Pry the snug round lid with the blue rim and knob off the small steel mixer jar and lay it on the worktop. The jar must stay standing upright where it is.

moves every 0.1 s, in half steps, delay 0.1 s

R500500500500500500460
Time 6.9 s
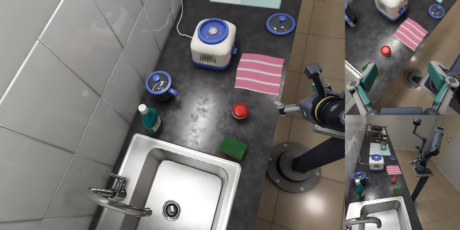C566 R565652320484576563593490536096e630589329

R491504499499498502460
R478508496497496500460
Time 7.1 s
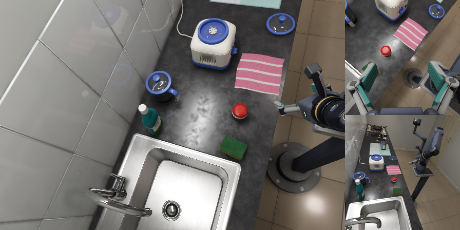C566 R564653320484577562593490536096e630589328

R458516497493492502500
R438524497489488505460
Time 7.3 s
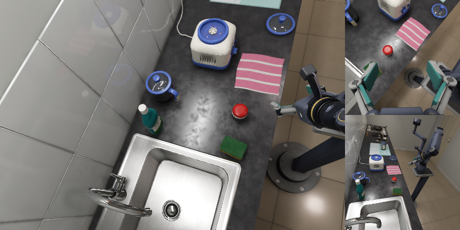C566 R559654320482578560592491539086e628588327

R417532499486484505460
R397540502484480508460
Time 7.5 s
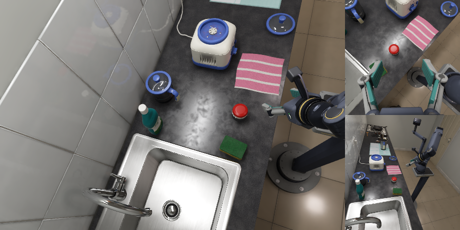C566 R551658320477580555589495544069e624588325

R384544507485478511463
R379544513485476514500
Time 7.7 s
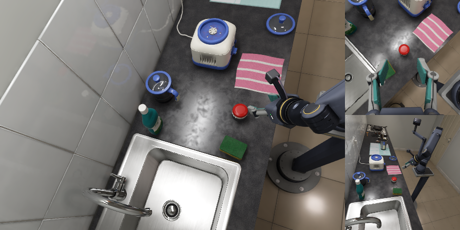C566 R535664321469583546585502553056e617587322

R379542523485474514500
R382542530485472517500
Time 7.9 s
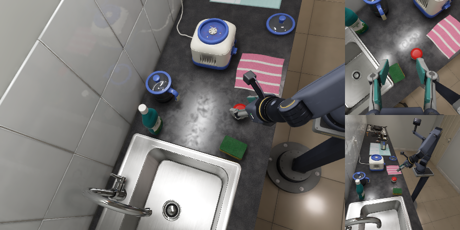C566 R521669324461584538579509561056e610588320

R384542539489470519500
R387540549489470522500
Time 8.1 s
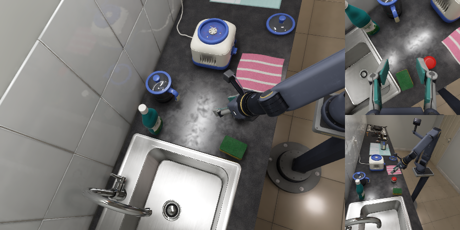C566 R512673327454583532573515567053e602589319

R395540559491472523500
R400540568493472527500
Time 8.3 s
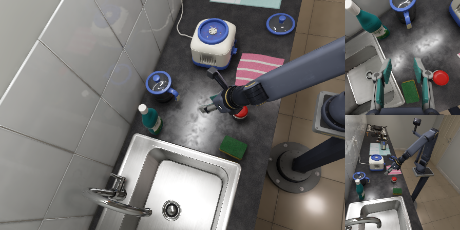C566 R500677333444580524564523573038e594591320

R408542579493470530500
R418544589495470531500
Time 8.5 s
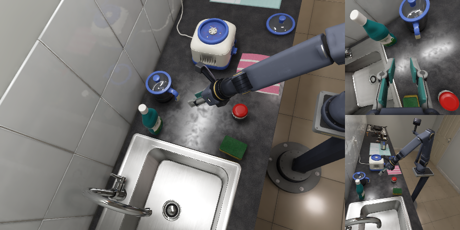C566 R490682342434574515553531579032e585594325

R432546596498472533500
R446550597498474536500e435556589
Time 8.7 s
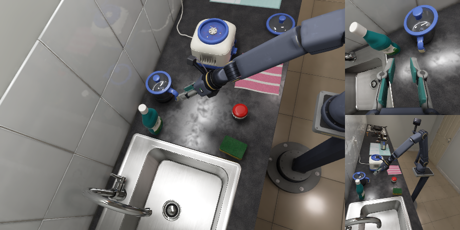C566 R482688352425565507540537584032e577599335

R459552587501478533500e440562582
R471552570502482528500
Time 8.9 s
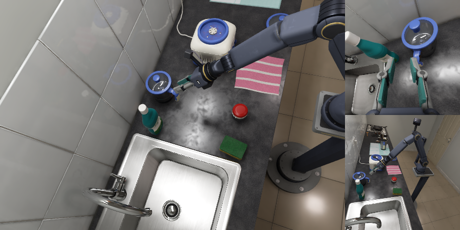C566 R477693362417556500528542587032e571606345

R479546549502488521500
R486536527
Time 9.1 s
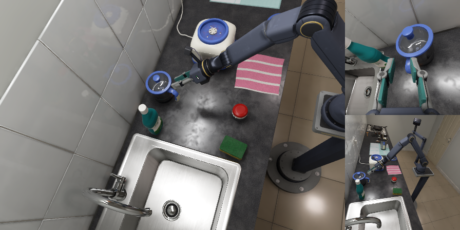C566 R474700368412548495519543588032e566612351

R490522510501498506500
R495508504500500503500
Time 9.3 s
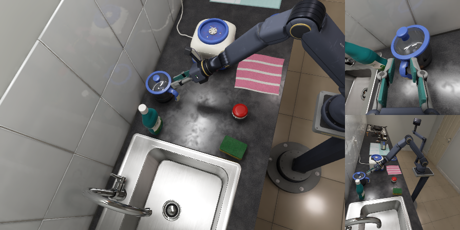C566 R473701369412547495518543588032e564615352

hold
hold
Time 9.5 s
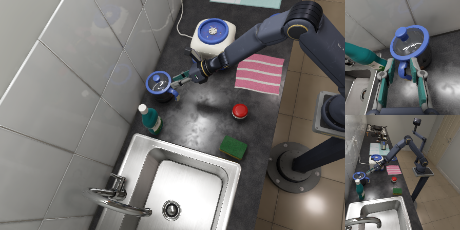C566 R473701369412547495518543588032e564615352

R503502500
R503516500
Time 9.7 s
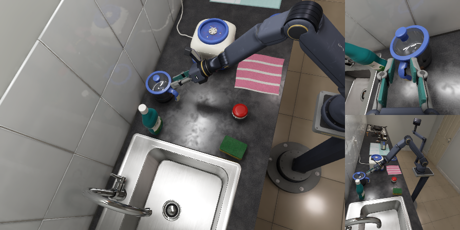C566 R473702369412547496518543588032e564615352

R501528498
R495530496
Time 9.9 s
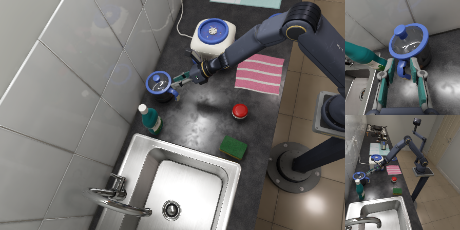C566 R474705369412547495518543588032e562617352

R490524497
R486514499
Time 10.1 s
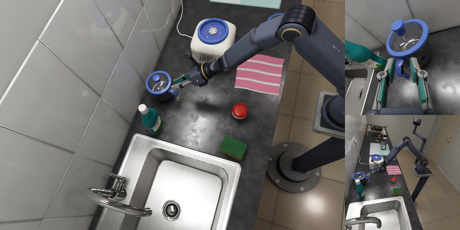C566 R472708369412547495518543588032e561619352

R484506501
R488506499
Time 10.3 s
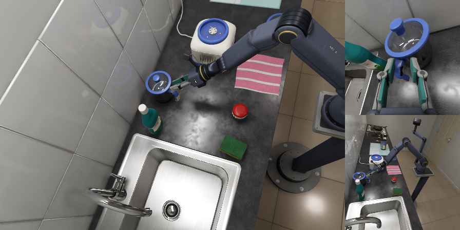C566 R471708369412547495518543588032e560620353

R496510499
R498510499512496501500
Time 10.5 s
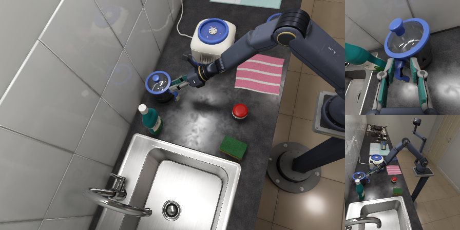C566 R470709369412547496518543588032e559621353

R500506497523494502500
R500506497526494502497
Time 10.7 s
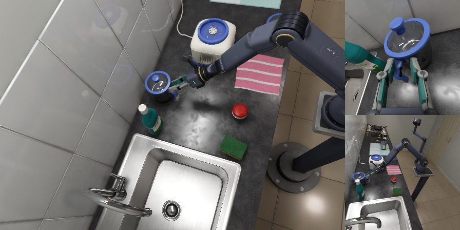C566 R470709368411545498515534593032e558621351

R500506497528494503496
R500504497529496501500
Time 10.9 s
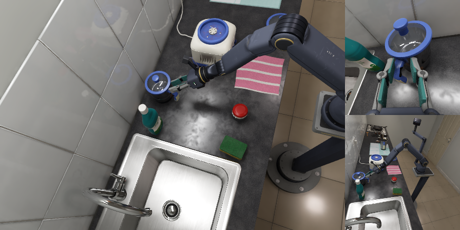C566 R470709368410544500513527595032e557621348

R500504497527498500500
R500506500517500500500
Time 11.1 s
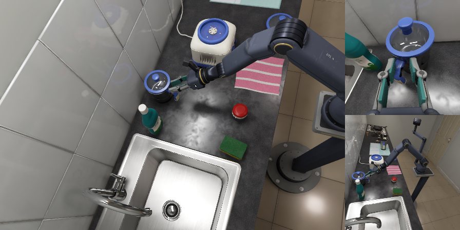C566 R470708368410543503512518598029e556621344

hold
hold
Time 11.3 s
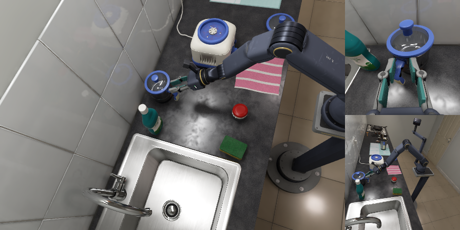C566 R470708368409542504512516598029e555621344

hold
R500508503502500497503
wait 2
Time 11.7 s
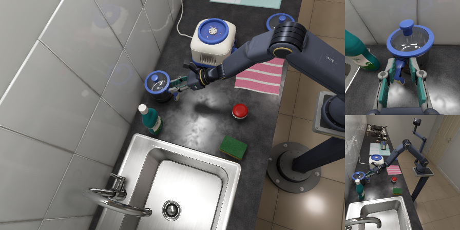C566 R470708368410542504512515598029e555621344

R510502500502500497525
R517492497502500494500
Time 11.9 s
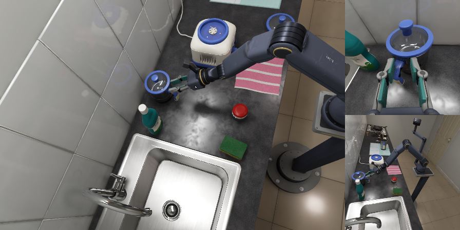C566 R471708368410543504512515598035e556620343

R510464500504498491500
R497446500508494486500
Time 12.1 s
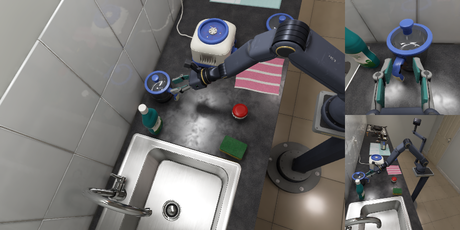C566 R472705368411546504512513598051e558617343

R476446505507492483500
R457456511509492481500
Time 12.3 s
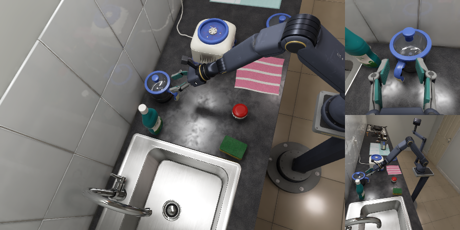C566 R469698368415553503509508599054e562613343

R451478516509494484500
R450498518507496488500
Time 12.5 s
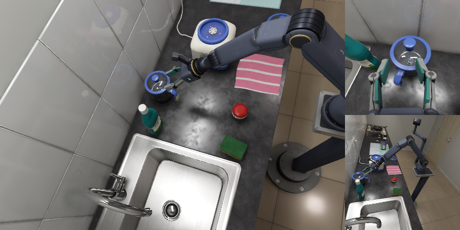C566 R464696370418557503507505600054e562614346

R450506518505496489500
R454504519506496492500e476534510
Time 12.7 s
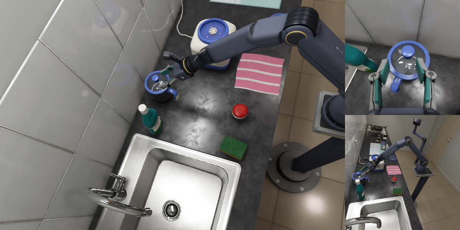C566 R459697372421561503506503600054e561618351

R462506514505496494500e467528478
R471506506502496494500e470524473
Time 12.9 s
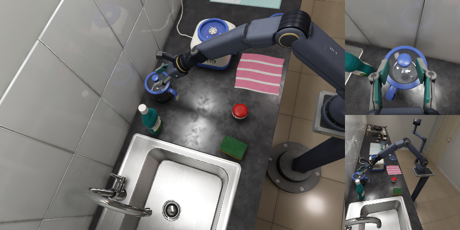C566 R454697373422563503505501600054e557621348

R482504504501498496500e480518483
R492502501e491508491
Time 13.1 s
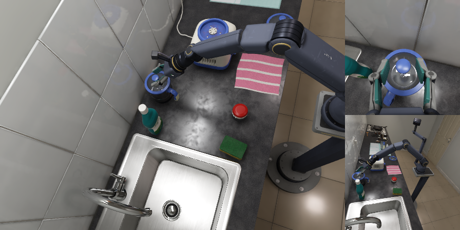C566 R452697374423564502504500600054e555623346

Re498502499
hold
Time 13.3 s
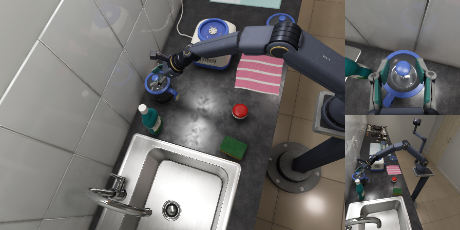C566 R452698374423564502504500600054e554624346

R502500501501500498460
R502500501501500498460
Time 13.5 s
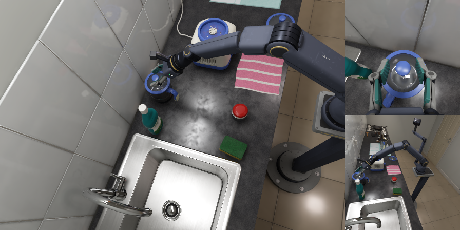C566 R452698374424564503504500600054e554624346

R500500500500500500460
hold
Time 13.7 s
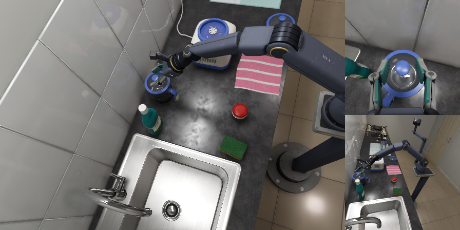C566 R452698374424565503504500600052e554624346

R500500500500500500460
R500500500500500500460
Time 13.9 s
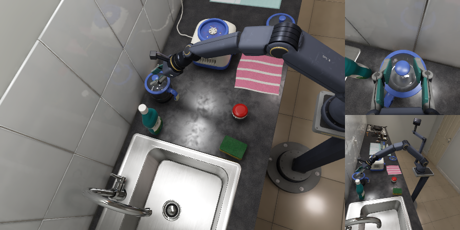C566 R452698374424565503504500600037e554624346

R498500499500500500463
hold
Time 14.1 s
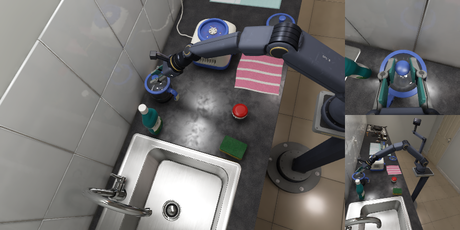C566 R452698374424565503504500600028e554624346

hold
hold
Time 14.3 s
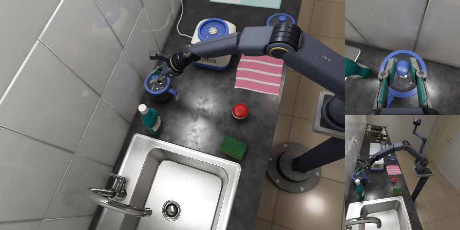C566 R452698374424565503504500600028e554624346

hold
hold
R500492500
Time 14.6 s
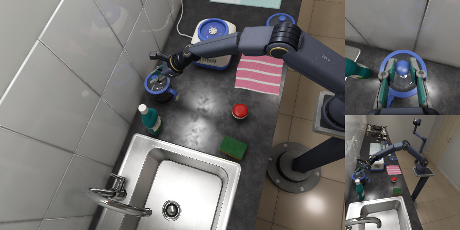C566 R452698374424565503504500600028e554624346

R500484500
R500474500
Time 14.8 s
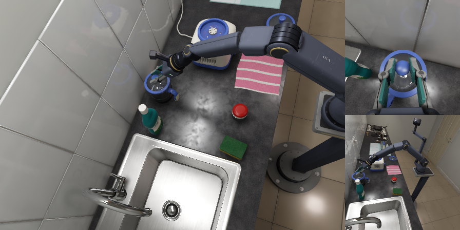C566 R452695374424565503504500600028e554623345

R502468501
R500470500
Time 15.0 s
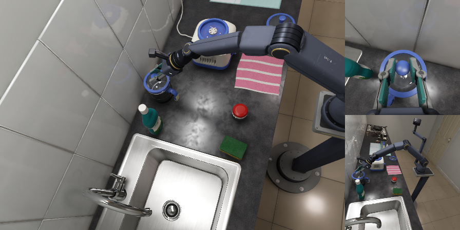C566 R452692374424565503504500600028e555621343

R500480500
R500490500
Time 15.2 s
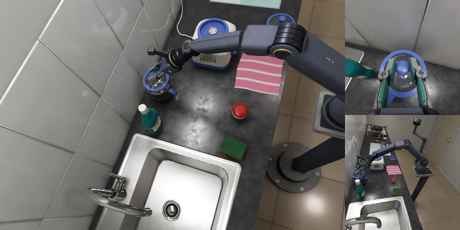C566 R452690374424565503504500600028e555620342

hold
hold
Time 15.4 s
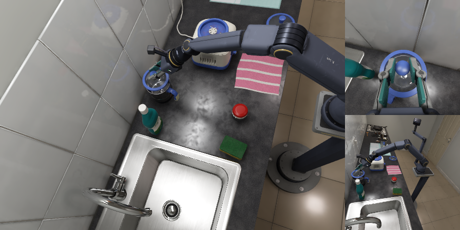C566 R452690374424565503504500600028e555620342

hold
R514500498
R531498495
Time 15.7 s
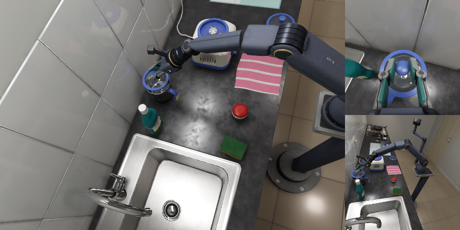C566 R452690374424565503504500600028e556619342

R555498493500502500500
R574498487
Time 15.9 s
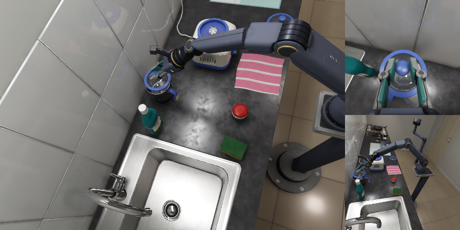C566 R459689373423564504505500600028e561615344

R589498483
R600500482500500500500
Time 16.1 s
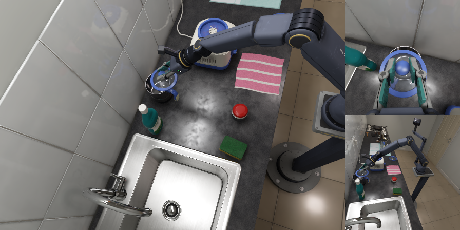C566 R468689371423564504505500600028e568609347

R603502481
R601508480500502497500
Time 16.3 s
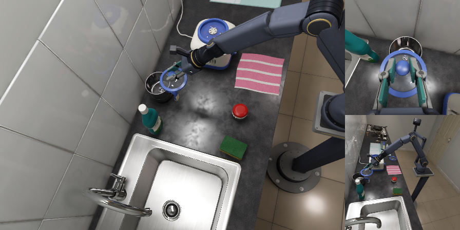C566 R477689370423564504505500600028e576603346

R591532480
R578556485
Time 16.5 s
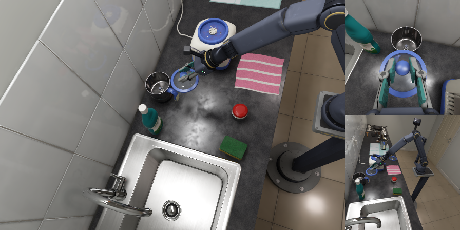C566 R488690367424564505506500600028e579600342

R548580493500502500500
R521594498
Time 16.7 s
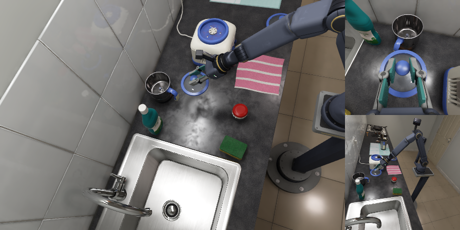C566 R496697366424564505506500600028e575602341

R507596500500502500500
R503586500500502500500e429558495
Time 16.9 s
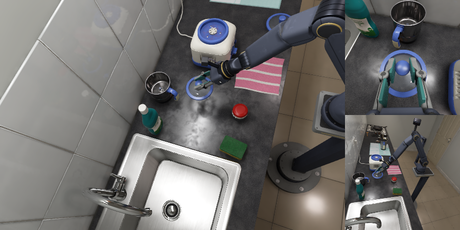C566 R497708366424564505507500600028e567608342

R500564500e441548482
R500544500e458536479
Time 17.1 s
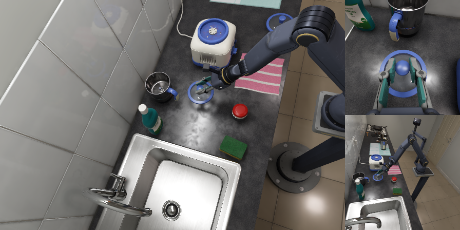C566 R497718366424564506508500600028e561614340

R500530500
R500520500
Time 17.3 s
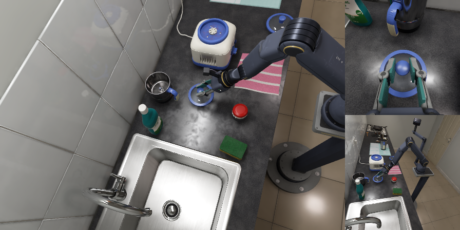C566 R497722366424564506508500600028e557617339

R500510500
hold
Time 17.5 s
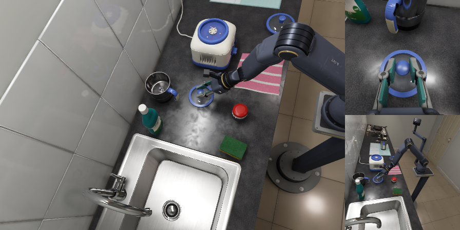C566 R497723366424564506508500600028e557618339

hold
R500500500500500500528
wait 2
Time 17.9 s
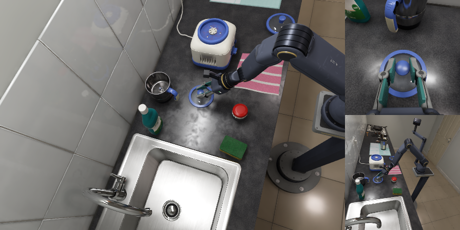C566 R497724366424564506508500600028e557618339

hold
hold
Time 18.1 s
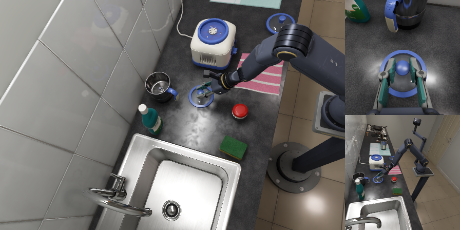C566 R497724366424564506508500600033e557618339

hold
hold
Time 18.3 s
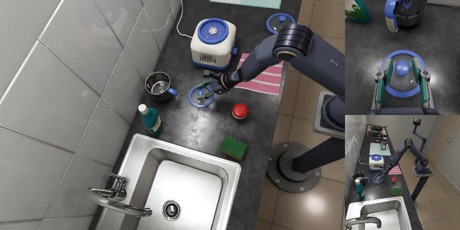C566 R497723366424564506508500600048e557618339

hold
R502498501
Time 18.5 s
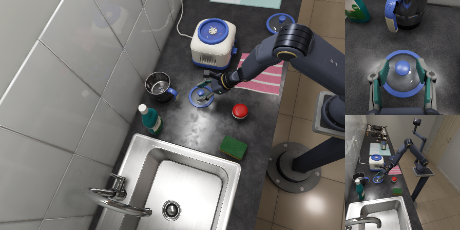C566 R497723366424564506508500600056e557618339

R508486499
R517472497
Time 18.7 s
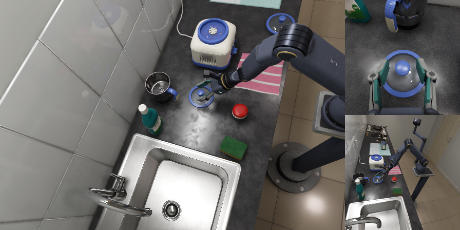C566 R497723366424564506508500600056e558617339

R528450498
R538432498
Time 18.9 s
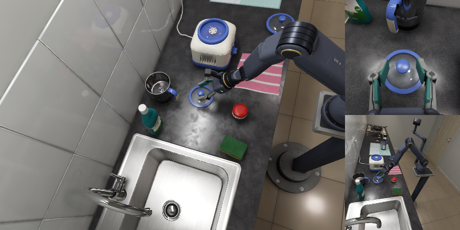C566 R500719366424564506508500600056e562612338

R542426496
R542428496
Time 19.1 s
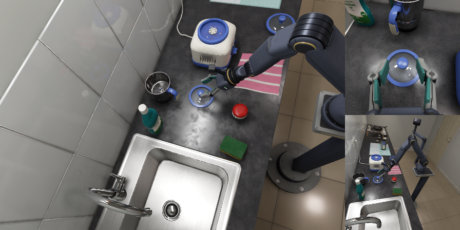C566 R504711365424564506508500600056e570605337

R531444498
R520464500
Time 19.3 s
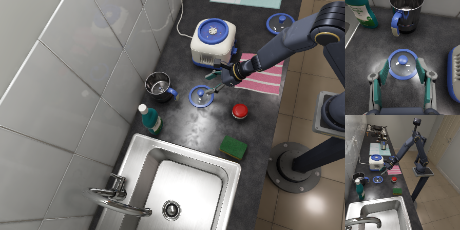C566 R509702365424564506508500600056e577599336

R510484500
R503496500
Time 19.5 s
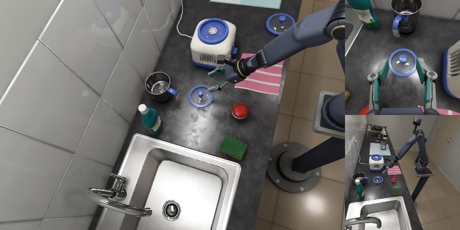C566 R511700365424564506508500600056e580598335

hold
hold
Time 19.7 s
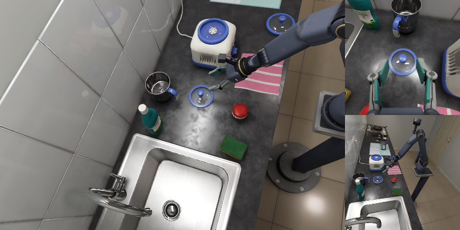C566 R511700365424564506508500600056e580598335

hold
hold
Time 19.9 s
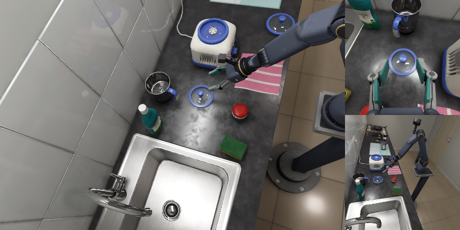C566 R511700365424564506508500600056e580598335

hold
hold
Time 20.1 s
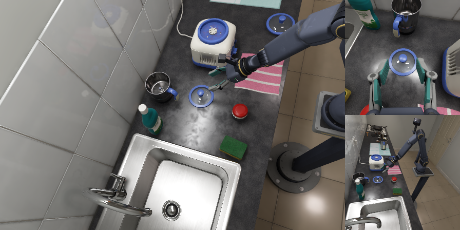C566 R511700365424564506508500600056e580598335

hold
hold
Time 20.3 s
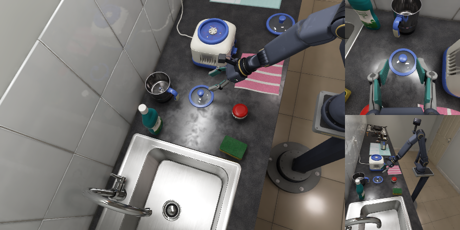C566 R511700365424564506508500600056e580598335

hold
hold
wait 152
done
